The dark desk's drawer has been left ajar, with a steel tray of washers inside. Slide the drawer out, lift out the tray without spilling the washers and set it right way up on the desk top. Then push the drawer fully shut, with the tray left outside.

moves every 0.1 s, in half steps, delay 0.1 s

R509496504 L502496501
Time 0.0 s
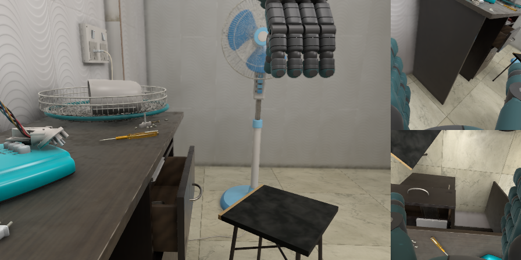C513 R543498399500600500503500400157t500404681i543593684m514593684r486593684l457593684e617420436 L490553205448518584577468555156t500597680i543407683m514407683r486407683l457407683e599520179

R506500505497502500500t500506500i500494500m500494500r500494500l500494500
R502508504493504500500t500511500i500489500m500489500r500489500l500489500
R498520506484506498500t500511500i500489500m500489500r500489500l500489500
R493528507478510496500t500510499i500489500m500489500r500489500l500489500e493490493
R486538509471514499500t500509499i500489500m500489500r500489500l500489500e488486489
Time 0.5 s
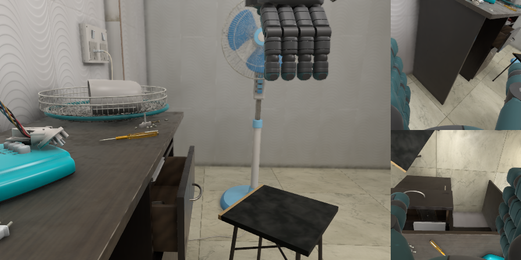C513 R541502399501600491499491400143t500414681i543582684m514582684r486582684l457582684e616423437 L490553205448518584577468555156t500597680i543407683m514407683r486407683l457407683e599520179

R481542513470518500500t500510499i500489500m500489500r500489500l500489500e489488492
R477544518468520504500t500510499i500490499m500490499r500490499l500490499e490504500
R476542520470520508500t500510499i500490499m500490499r500490499l500490499e490506500
R480542518470520510500t500511500i500489500m500489500r500489500l500489500e499520509
R485540517471518513500t500512500i500488500m500488500r500488500l500488500e503526512
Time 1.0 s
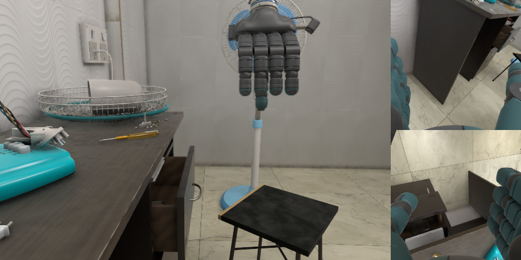C513 R533514402495593463483463409114t500427680i543567683m514567683r486567683l457567683e614423437 L490553205448518584577468555156t500597680i543407683m514407683r486407683l457407683e599520179

R489538515469518515500t500512500i500487500m500487500r500487500l500487500e513542519
R491532513471518516500t500512500i500488500m500488500r500488500l500488500e520544520
R493530510473518517500t500512500i500489500m500489500r500489500l500489500e505510506
R496526509476520520500t500512500i500495500m500495500r500495500l500495500e498496499
R497524510479520522500t500510500i500495500m500495500r500495500l500495500e513514507
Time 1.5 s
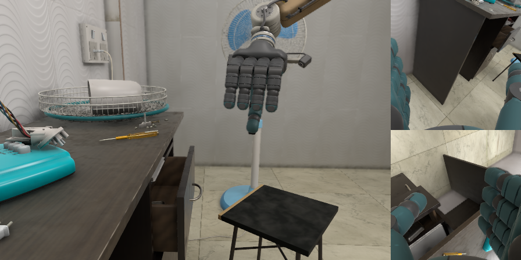C513 R527526406471575441477434428080t500443680i543549684m514549684r486549684l457549684e617432441 L490553205448518584577468555156t500597680i543407683m514407683r486407683l457407683e599520179

R500522510481522523500t500506500e536548519
R497522510482524524500t500501500i500498500m500498500r500498500l500498500e552570523
R497522510484524525500t500503500i500499500m500499500r500499500l500499500e558578520
R496524509487526525500t500512498i500495499m500495499r500495499l500495499e557578514
R494524508488528523500t500502500i500499500m500499500r500499500l500499500
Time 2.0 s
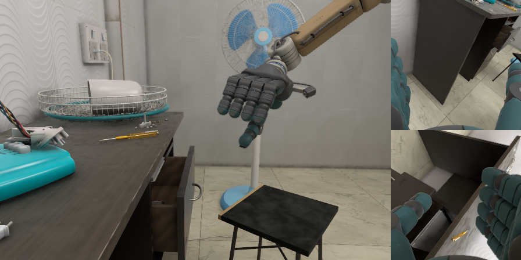C513 R524534410443555439479419445070t500450680i543546683m514546683r486546683l457546683e630449445 L490553205448518584577468555156t500597680i543407683m514407683r486407683l457407683e599520179

R494524508492530521500
R494524505495530521500
R491526506496532519500
R488526503497534518500t500499500i500501500m500501500r500501500l500501500
R485524504499536512500
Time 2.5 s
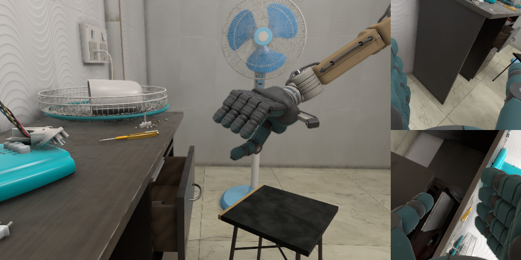C513 R520543413419539457481412456069t500451680i543546684m514546684r486546684l457546684e645473444 L490553205448518584577468555156t500597680i543407683m514407683r486407683l457407683e599520179

R482524504500538510500
R482520504500536507500
R485520504499532502500
R484518505500530500500
R480518510498532496500
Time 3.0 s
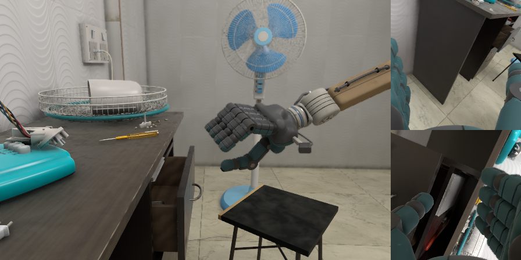C513 R515550414408536482473411463070t500451680i543546683m514546683r486546683l457546683e652493436 L490553205448518584577468555156t500597680i543407683m514407683r486407683l457407683e599520179

R478524514494534491500
R477534515491532486500
R474542518489530482500
R470548520484526478500
R470548520479520478500
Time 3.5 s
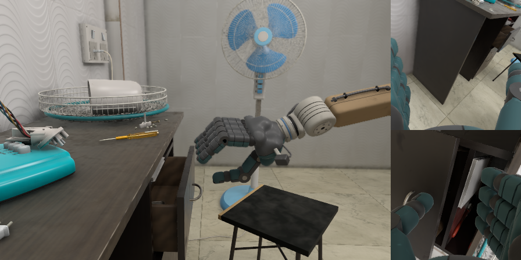C513 R508560419411546506454413481070t500451680i543546683m514546683r486546683l457546683e649512426 L490553205448518584577468555156t500597680i543407683m514407683r486407683l457407683e599520179

R471542519478516479500
R475534517479512482500
R482522511482508487500
R488510506489504492500
R495502504495502496500
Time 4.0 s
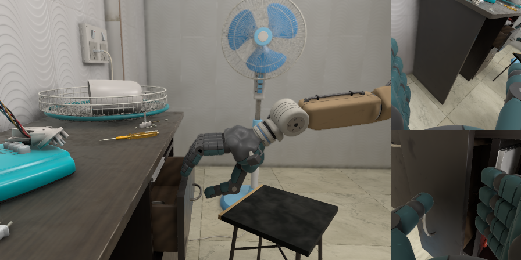C513 R501571423421561506439421504070t500451680i543546683m514546683r486546683l457546683e635518423 L490553205448518584577468555156t500597680i543407683m514407683r486407683l457407683e599520179

hold
hold
R503496500
hold
R503496500
R504494501
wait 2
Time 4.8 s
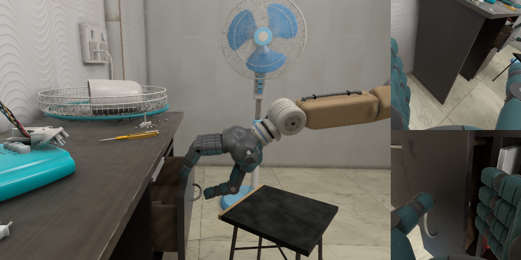C513 R501571423421562506439421505070t500451680i543546683m514546683r486546683l457546683e635518424 L490553205448518584577468555156t500597680i543407683m514407683r486407683l457407683e599520179

hold
R490498503
R480502503
R476516505
R479528505
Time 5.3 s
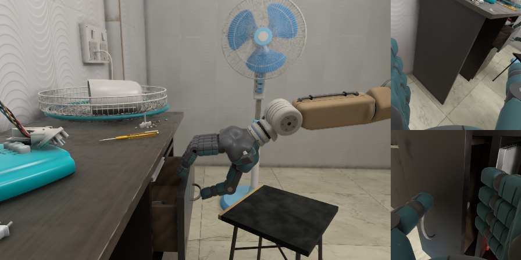C513 R498572424421562506439421505070t500451680i543546683m514546683r486546683l457546683e633519423 L490553205448518584577468555156t500597680i543407683m514407683r486407683l457407683e599520179

R492532504
R504530501
R518520499
R528508498
R541504498i500498500m500498500r500498500l500498500
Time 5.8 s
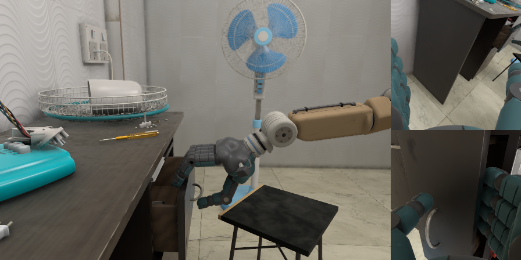C513 R497579424421561506439421504072t500451680i543549684m514549684r486549684l457549684e631524418 L490553205448518584577468555156t500597680i543407683m514407683r486407683l457407683e599520179

R551504498i500497500m500497500r500497500l500497500
R568502498500500497500i500496500m500496500r500496500l500496500
R581502497
R592502495500500497500i500495500m500495500r500495500l500495500
R597502496500500497500i500495499m500495499r500495499l500495499
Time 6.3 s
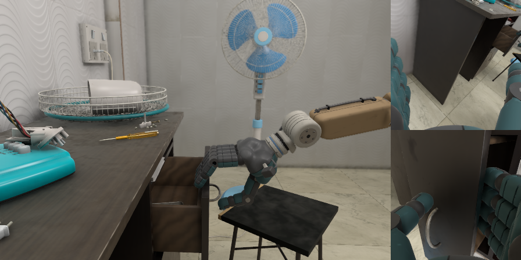C513 R512579423421562506439421504072t500451680i543549684m514549684r486549684l457549684e643519421 L490553205448518584577468555156t500597680i543407683m514407683r486407683l457407683e599520179

R598502495i500494499m500494499r500494499l500494499
R598502495500500497500
R595502495
R592500495499500494500
R580500496l500496500
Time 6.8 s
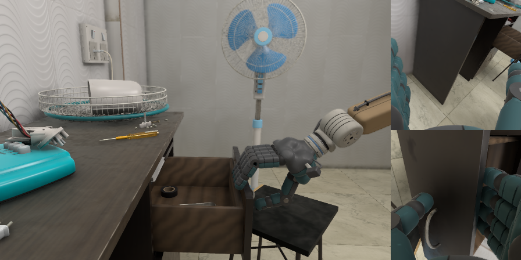C513 R539579421423563505437423504070t500451680i543546683m514546683r486546683l457546683e666503425 L490553205448518584577468555156t500597680i543407683m514407683r486407683l457407683e598520179

R565500495i500496500m500496500r500496500
R550500496
R536500499i500497500m500497500r500497500
R520498500i500498500m500498500r500498500l500498500
hold
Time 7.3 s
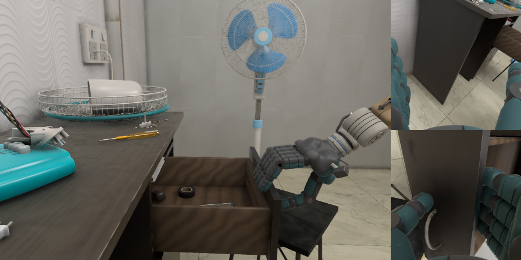C513 R550579420423564505436423505068t500451680i543545683m514545683r486545683l457545683e673497425 L490553205448518584577468555156t500597680i543407683m514407683r486407683l457407683e598520179

Ri500499500m500499500r500499500l500499500
hold
R506496502t500503500
R503484502498504499500t500508500i500499500m500499500r500499500l500499500
R502468501496508495500t500512500i500500501m500500501r500500501l500500501
R500450503494514491500t500512500i500501500m500501500r500501500l500501500
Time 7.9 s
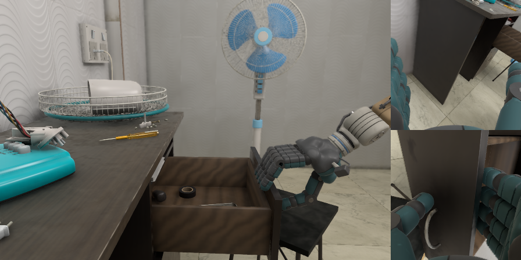C513 R550578420424564506436424506066t500452680i543545683m514545683r486545683l457545683e672495427 L490553205448518584577468555156t500597680i543407683m514407683r486407683l457407683e598520179

R500444507492520487500t500512500i500501500m500501500r500501500l500501500
R501452513492524484500t500508500i500499500m500499500r500499500l500499500
R503462517491526481500t500505498i500495499m500495499r500495499l500495499
R503468520491528479500t500502500i500498500m500498500r500498500l500498500
R500470520491528479500t500505500i500493500m500493500r500493500l500493500
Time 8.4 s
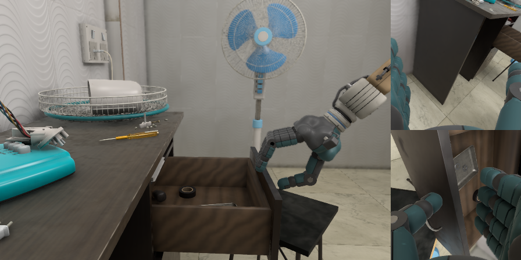C513 R550567423435575514429434524053t500465680i543544684m514544684r486544684l457544684e658473440 L490553205448518584577468555156t500597680i543407683m514407683r486407683l457407683e598520179

R499470522491528479500i500489500m500489500r500489500l500489500
R497472525489528477500i500488500m500488500r500488500l500488500
R491472526490528480500i500488500m500488500r500488500l500488500
R486472529490528480500t500509497i500498499m500498499r500498499l500498499
R477474535490530483500t500501500i500499500m500499500r500499500l500499500
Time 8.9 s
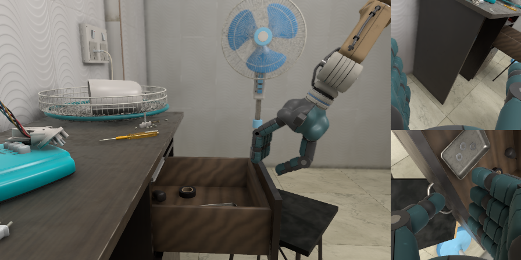C513 R549561429456587521428452550035t500470680i543531683m514531683r486531683l457531683e632447445 L490553205448518584577468555156t500597680i543407683m514407683r486407683l457407683e599520179

R467478538489530485500t500502500i500499500m500499500r500499500l500499500
R456488540487530488500t500508497i500494499m500494499r500494499l500494499
R441498541484530491500t500498501i500499500m500499500r500499500l500499500
R428516542484532495500t500500501
R426532538485532497500t500495502i500500501m500500501r500500501l500500501
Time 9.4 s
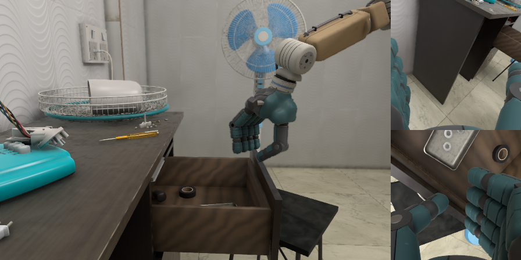C513 R538557440475595519440469574026t500475679i543527683m514527683r486527683l457527683e631467446 L490553205448518584577468555156t500597680i543407683m514407683r486407683l457407683e599520179

R434546529486532495500
R449552522487532493500
R464558516490532490500i500499500m500499500r500499500l500499500
R473562513488532489500t500499500
R479566509488532486500
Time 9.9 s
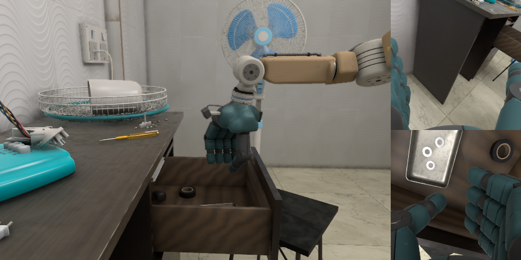C513 R521570448486599510463486592030t500471680i543527684m514527684r486527684l457527684e614501434 L490553205448518584577468555156t500597680i543407683m514407683r486407683l457407683e599520179

R485568507489530487500
R490568503493524490500
R498564503494518491500
R502550501499512494500
R503534502
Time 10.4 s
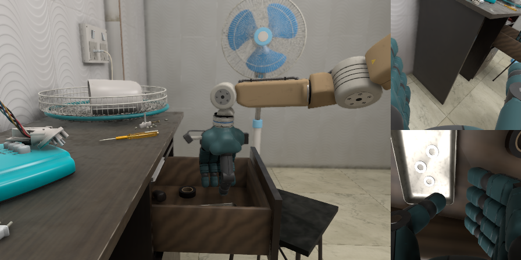C513 R517590449500600499487501599030t500471680i543527684m514527684r486527684l457527684e595512421 L490553205448518584577468555156t500597680i543407683m514407683r486407683l457407683e599520179

R503516502
R503502502502500501500
R504498501
hold
Rt500503500i500497500m500497500r500497500l500497500
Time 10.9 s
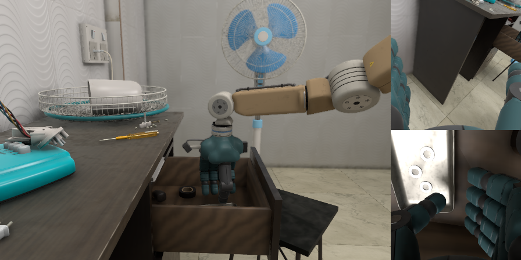C513 R517594449500600500488500599030t500471680i543527684m514527684r486527684l457527684e594513420 L490553205448518584577468555156t500597680i543407683m514407683r486407683l457407683e599520179

R501500498t500505500i500495500m500495500r500495500l500495500
R503504500500498500500t500505500i500495500m500495500r500495500l500495500
R503506500t500502500i500499500m500499500r500499500l500499500
R500506500t500510497i500496499m500496499r500496499l500496499
R501506498t500503499i500499500m500499500r500499500l500499500
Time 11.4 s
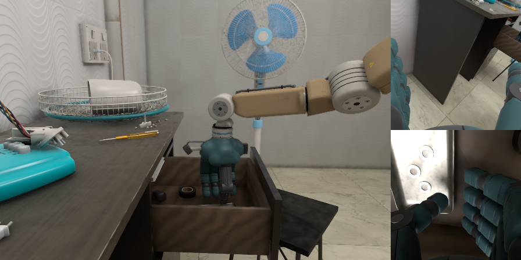C513 R518595449500600500487500599022t500475680i543522684m514522684r486522684l457522684e594513420 L490553205448518584577468555156t500597680i543407683m514407683r486407683l457407683e599520179

R501506498t500508497i500496499m500496499r500496499l500496499
R503506500t500500501i500499500m500499500r500499500l500499500
R501506498t500504499i500498499m500498499r500498499l500498499
R501506498t500497502i500500501m500500501r500500501l500500501
R501506498t500497501
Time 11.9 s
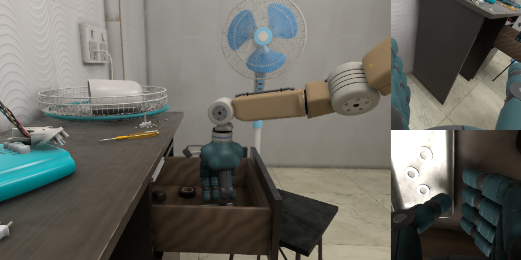C513 R517598449500600500487500599014t500480679i543520683m514520683r486520683l457520683e593514418 L490553205448518584577468555156t500597680i543407683m514407683r486407683l457407683e599520179

R503506500i500501501m500501501r500501501l500501501
R503504500
R503504500
R503504500
R501504498
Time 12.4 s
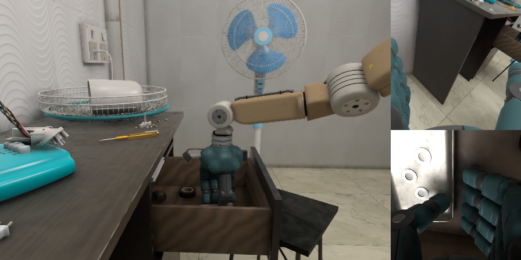C513 R517601449500600500487500599017t500477680i543520684m514520684r486520684l457520684e592514417 L490553205448518584577468555156t500597680i543407683m514407683r486407683l457407683e599520179

R501502498
R501504498
R503496500
Rt500498501
hold
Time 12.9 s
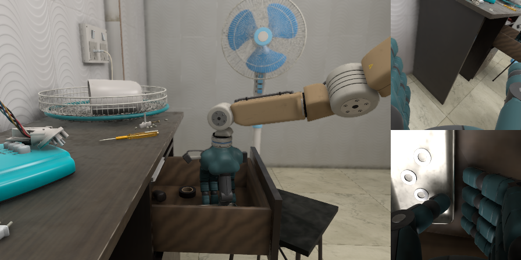C513 R517602449500600500487500599017t500478680i543520684m514520684r486520684l457520684e591515417 L490553205448518584577468555156t500597680i543407683m514407683r486407683l457407683e599520179

hold
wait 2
R501496496t500504501i500494500m500494500r500494500l500494500
R499496494t500505500
R497498493i500494500m500494500r500494500l500494500
R497498493t500506500i500494500m500494500r500494500l500494500
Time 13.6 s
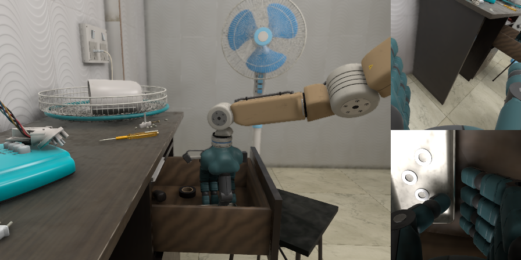C513 R517601448500600500487500599010t500480681i543516684m514516684r486516684l457516684e591515417 L490553205448518584577468555156t500597680i543407683m514407683r486407683l457407683e599520179

R500498493t500505500i500494500m500494500r500494500l500494500
R499498494502500501500t500505500i500494500m500494500r500494500l500494500
R501498496t500505500i500499500m500499500r500499500l500499500
Rt500501500i500498499m500498499r500498499l500498499
Rt500508497i500495498m500495498r500495498l500495498
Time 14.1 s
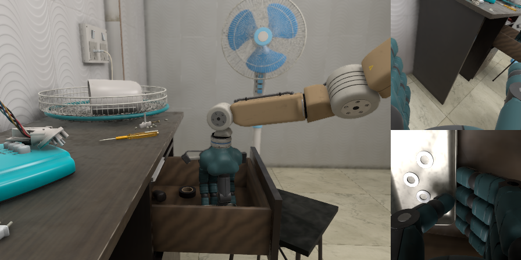C513 R516601447500600500487500599000t500484681i543510684m514510684r486510684l457510684e591515416 L490553205448518584577468555156t500597680i543407683m514407683r486407683l457407683e599520179

Rt500516492i500490496m500490496r500490496l500490496
R503494500497500500500t500523488i500488495m500488495r500488495l500488495
R503488500493500500500
R502480501490500497500
R503472502485500497500
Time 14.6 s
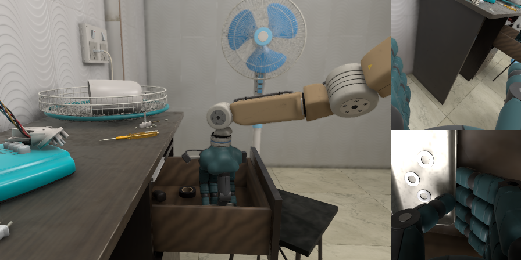C513 R517601447500600496487504599000t500486680i543509684m514509684r486509684l457509684e591515417 L490553205448518584577468555156t500597680i543407683m514407683r486407683l457407683e599520179

R504464501487500498500
R508462499491500499500
R506474499
hold
R502496497
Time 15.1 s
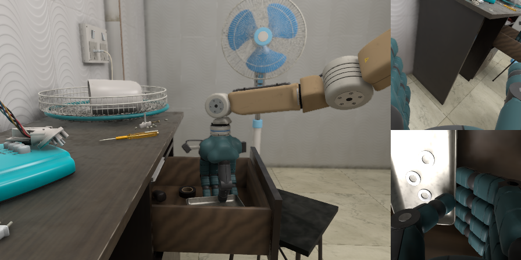C513 R517594448502599489487511598000t500486680i543509683m514509683r486509683l457509683e590510420 L490553205448518584577468555156t500597680i543407683m514407683r486407683l457407683e599520179

R502494497499502502500
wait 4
R501494498
hold
hold
hold
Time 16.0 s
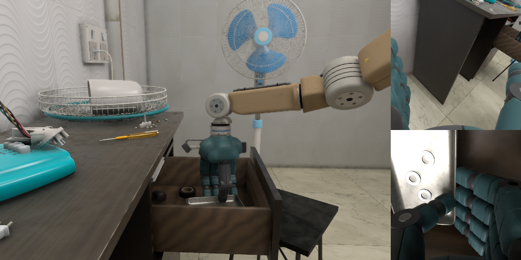C513 R517594447501599488488512599000t500486680i543509683m514509683r486509683l457509683e590510420 L490553205448518584577468555156t500597680i543407683m514407683r486407683l457407683e599520179

R501490498 L503492500
R501478498e487482493 L503480500e489482505
R501460498e487464491 L501462498e487464508
R500446500e487452491 L501448498e487454508
R501442498e492452494 L503444500e492454504
R502448497e490456493 L503450500e491456506
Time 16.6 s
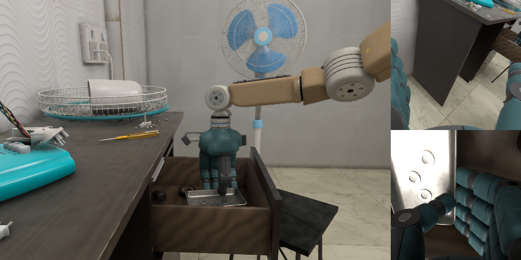C513 R517587447501599488488512599000t500486680i543509683m514509683r486509683l457509683e590504420 L490546205448518584577468555156t500597680i543407683m514407683r486407683l457407683e599514179

R502456497e487456491 L503458500e487456508
R502458497e485456489 L503460500e485458511
R503456500e487456491 L502458501e486458509
R503454500e487456491 L503458500e487458508
R504460498e485456489 L503464500e486458509
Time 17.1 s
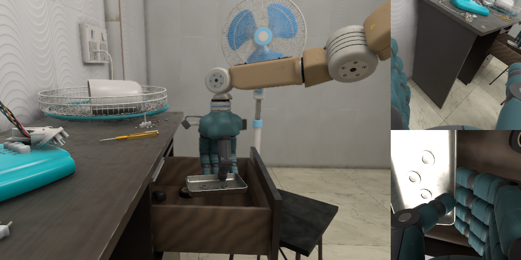C513 R517575447501599488488512599000t500486680i543509683m514509683r486509683l457509683e590492419 L490534205448518584577468555156t500597680i543407683m514407683r486407683l457407683e599502180

R504472498e479460485 L503474500e481460513
L503490500
hold
hold
hold
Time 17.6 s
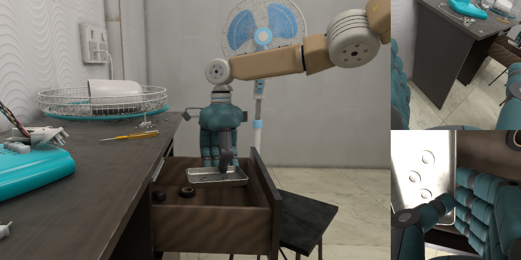C513 R517571447502599488488512599000t500486680i543509683m514509683r486509683l457509683e588485417 L490530205448518584577467555156t500597680i543407683m514407683r486407683l457407683e598495181

hold
R506482495500504500500
R508468489502508501500
R508450486503512502500
R509434481504516501500
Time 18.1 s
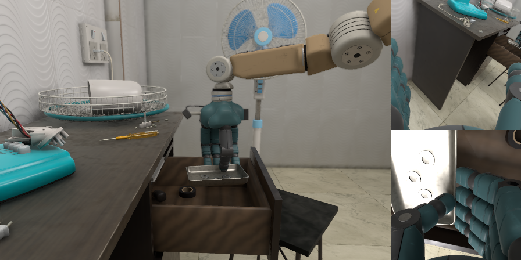C513 R518567446501599490492510599000t500486680i543509683m514509683r486509683l457509683e594486420 L490530205448518584577468555156t500597680i543407683m514407683r486407683l457407683e598495181

R504416478503520500500
R499404477500522500500 L501496498
R495396479500522500500
R491396479500520500500
R480400470497522500500
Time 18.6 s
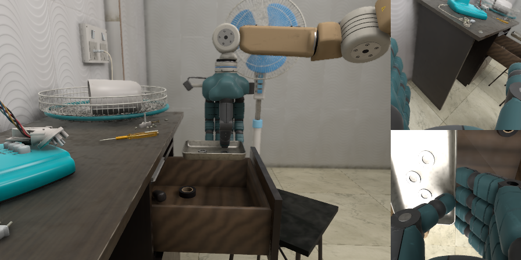C513 R518546441499600493509507599000t500486680i543509683m514509683r486509683l457509683e600482427 L490529205448518584577468555156t500597680i543407683m514407683r486407683l457407683e598495181

R467412456497524500500
R454432442497526500500
R443450429497526500500
R436466424500526500500
R436478421500526500500
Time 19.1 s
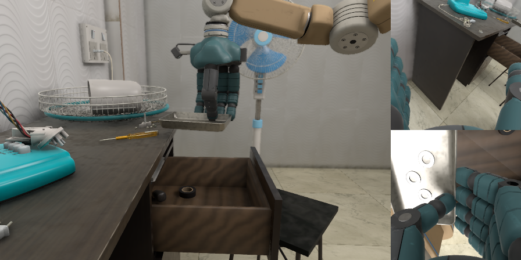C513 R508527428497600492531508595000t500486680i543509683m514509683r486509683l457509683e591478425 L490530205448518584577468555156t500597680i543407683m514407683r486407683l457407683e598495181

R436484419499526502500
R436486421499526502500
R436488421499526502500
R436490421500524503500
R439492424500524503500
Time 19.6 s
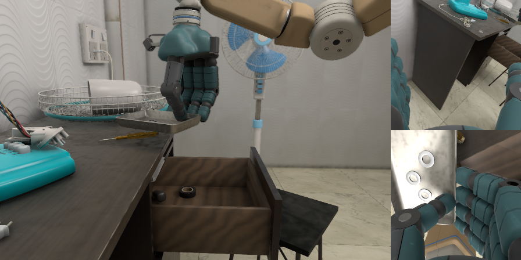C513 R489523407496600493554508584000t500486680i543509683m514509683r486509683l457509683e572481407 L490530205448518584577468555156t500597680i543407683m514407683r486407683l457407683e598495181

R443496429499522502500
R450504439499520502500
R460510449500516503500
R473512466500512503500
R484510478500508503500
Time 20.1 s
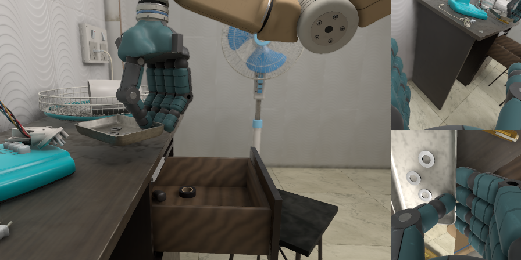C513 R474525389495600494569508572000t500486680i543509683m514509683r486509683l457509683e559478390 L490530205448518584577467555156t500597680i543407683m514407683r486407683l457407683e598495181

R493504490
hold
hold
hold
hold
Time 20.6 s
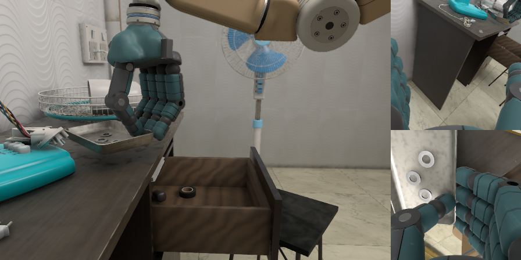C513 R471527386494600495572508569000t500486680i543509683m514509683r486509683l457509683e557478387 L490530205448518584577468555156t500597680i543407683m514407683r486407683l457407683e598495181

hold
R505498504
hold
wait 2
R503508502
R503522502
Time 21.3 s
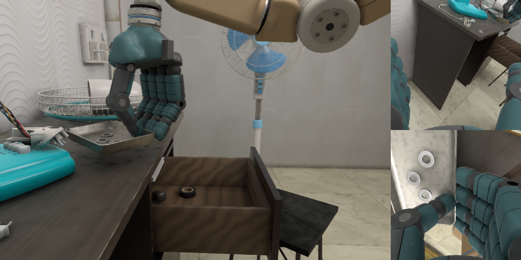C513 R471527386494600494572508569000t500486680i543509683m514509683r486509683l457509683e557478387 L490530205448518584577468555156t500597680i543407683m514407683r486407683l457407683e598495181

R504528501
R503524500
R503516500
R502510501
R503504502
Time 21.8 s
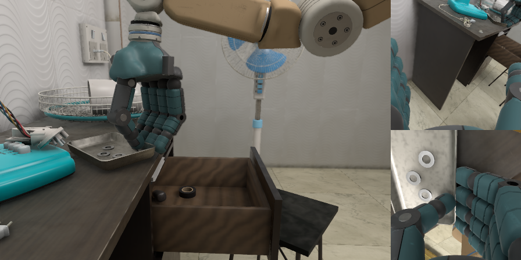C513 R471534386494600494572508569000t500486680i543509683m514509683r486509683l457509683e558480386 L490530205448518584577468555156t500597680i543407683m514407683r486407683l457407683e598495181

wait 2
Rt500512495i500495498m500495498r500495498l500495498
R503496502t500501500i500501500m500501500r500501500l500501500
R503494502t500499500
R503488502t500499500i500502500m500502500r500502500l500502500
R503472502t500498500i500502500m500502500r500502500l500502500
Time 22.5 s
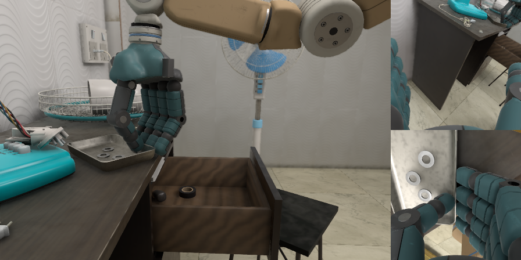C513 R471534386494600494572508569000t500484680i543510684m514510684r486510684l457510684e558480386 L490530205448518584577468555156t500597680i543407683m514407683r486407683l457407683e598495181

R508456503t500497500i500503500m500503500r500503500l500503500
R529450511496500505500t500491500i500509500m500509500r500509500l500510500
R558460522496500509500t500489500i500512500m500512500r500512500l500512500
R587484533492498514500t500492500
R603506538490496517500t500495500
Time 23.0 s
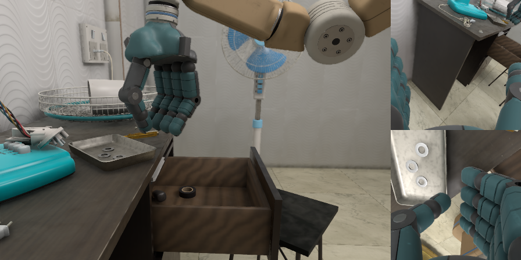C513 R482525390487599492570515569020t500476680i543522684m514522684r486522684l457522684e570487398 L490530205448518584577467554156t500597680i543407683m514407683r486407683l457407683e598495181

R611522538488498516500
R610526536489498515500
R608530532489498515500t500499500
R610532528489498515500
R610536526489498515500
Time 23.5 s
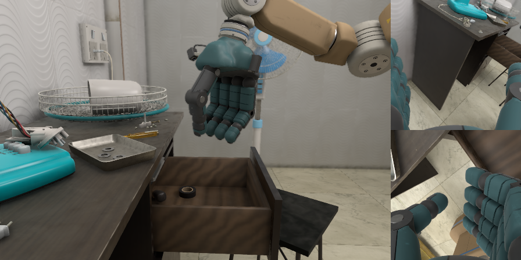C513 R508531398473595485566529569025t500474681i543524684m514524684r486524684l457524684e600491419 L490530205448518584577468554156t500597680i543407683m514407683r486407683l457407683e598495181

R608540522489498515500
R607544519489500515500
R606546518491500513500
R601550517491500513500
R599556517491502516500
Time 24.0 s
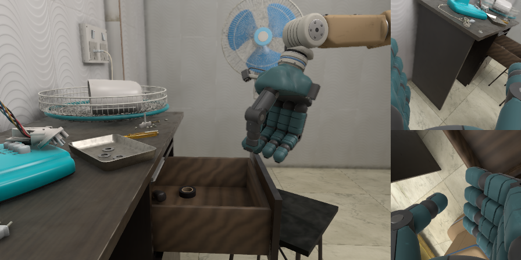C513 R535543403461589478561543567025t500473681i543524684m514524684r486524684l457524684e639474437 L490529205448518584577468555156t500597680i543407683m514407683r486407683l457407683e598495181

R594562517493506520500
R589568517495510524500
R578574519497514528500
R564578521498516530500
R545578520500520530500
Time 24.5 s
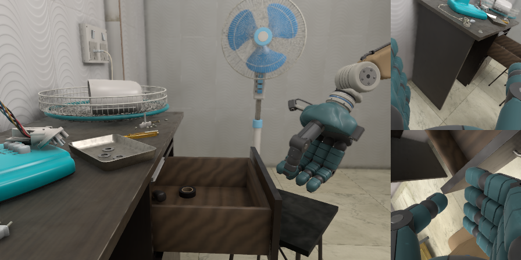C513 R558562407440577478554559560025t500473681i543524684m514524684r486524684l457524684e668470431 L490529205448518584577468555156t500597680i543407683m514407683r486407683l457407683e597495181

R521570518502520528500
R489548512503516520500
R460526511503510510500
R445510507502504504500
R444502506
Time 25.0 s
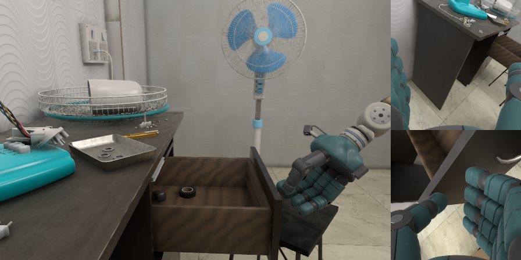C513 R555576411424564489550569553024t500474680i543524684m514524684r486524684l457524684e676491411 L490530205448518584577468555156t500597680i543407683m514407683r486407683l457407683e597495181

R434498506
R418498507
R408498507t500498501
R405498508t500497501
R403496508
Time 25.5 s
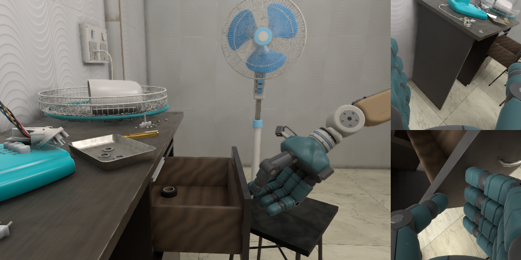C513 R536577413424564489549569553024t500475680i543524684m514524684r486524684l457524684e664498412 L490530205448518584577468555156t500597680i543407683m514407683r486407683l457407683e597495181

R403496508
R401496507t500496501
R404496507
R406496506
R409496506t500496501
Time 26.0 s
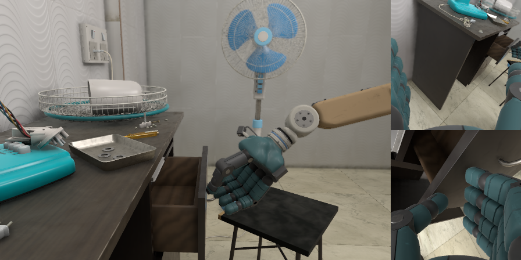C513 R510577415424564488549569553024t500474680i543524684m514524684r486524684l457524684e641506410 L490530205448518584577468555156t500597680i543407683m514407683r486407683l457407683e597495181

R418496504t500496501
R428496504
R443494503t500496501
R459494502
R472494502
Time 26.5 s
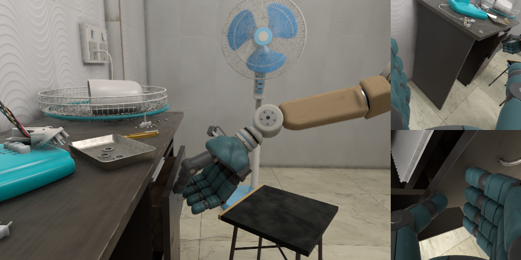C513 R491577416424564489550569553025t500474680i543524684m514524684r486524684l457524684e620508407 L490530205448518584577468555156t500597680i543407683m514407683r486407683l457407683e598495181

R479494502t500496502
R483494500
R484494501
Rt500495501
hold
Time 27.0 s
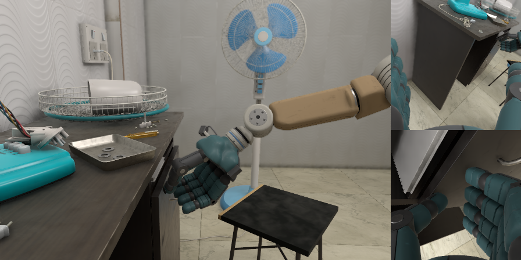C513 R486577417424564489550569553025t500473681i543524684m514524684r486524684l457524684e614508406 L490530205448518584577468555156t500597680i543407683m514407683r486407683l457407683e598495181

hold
R521492498t500491501i500504500m500504500r500504500l500504500
R545488496t500484500i500510500m500510500r500510500l500510500
R573484498t500484500i500515500m500515500r500515500l500515500
R586476498t500484499i500518500m500518500r500518500l500518500
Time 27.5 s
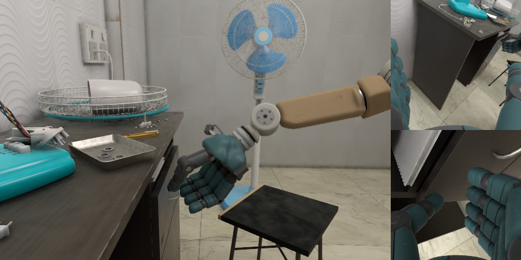C513 R492575416424564489550568553040t500464681i543530684m514530684r486530684l457530684e619508407 L490530205448518584577468555156t500597680i543407683m514407683r486407683l457407683e598495181

R587474496t500484499i500519499m500519499r500519499l500519499
R578472495t500482499i500519499m500519499r500519499l500519499
R560476496t500481500i500518500m500518500r500518500l500518500
R542484496t500486500
R523490499i500507500m500507500r500507500l500507500
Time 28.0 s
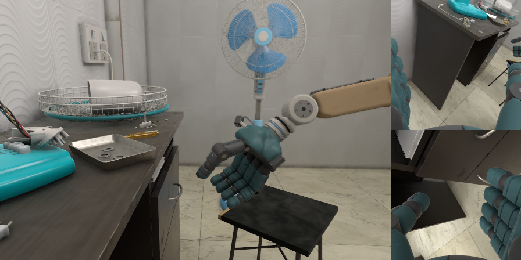C513 R512569415424564489550568553088t500442681i543557684m514557684r486557684l457557684e641504413 L490529205448518584577468555156t500597680i543407683m514407683r486407683l457407683e598495181

hold
hold
hold
hold
hold
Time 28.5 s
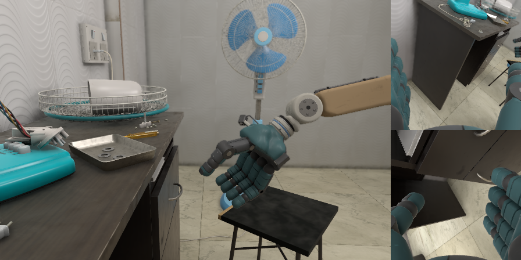C513 R513569415424564489550569553099t500437681i543561684m514561684r486561684l457561684e643502414 L490530205448518584577468555156t500597680i543407683m514407683r486407683l457407683e597495181

hold
R501498498
hold
hold
R500496500
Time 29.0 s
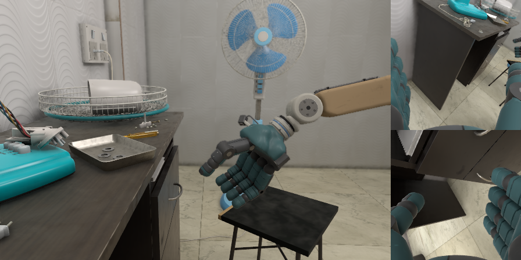C513 R513569414424564489550568553099t500437681i543561684m514561684r486561684l457561684e643503414 L490530205448518584577468555156t500597680i543407683m514407683r486407683l457407683e598495181

hold
hold
hold
hold
hold
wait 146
done
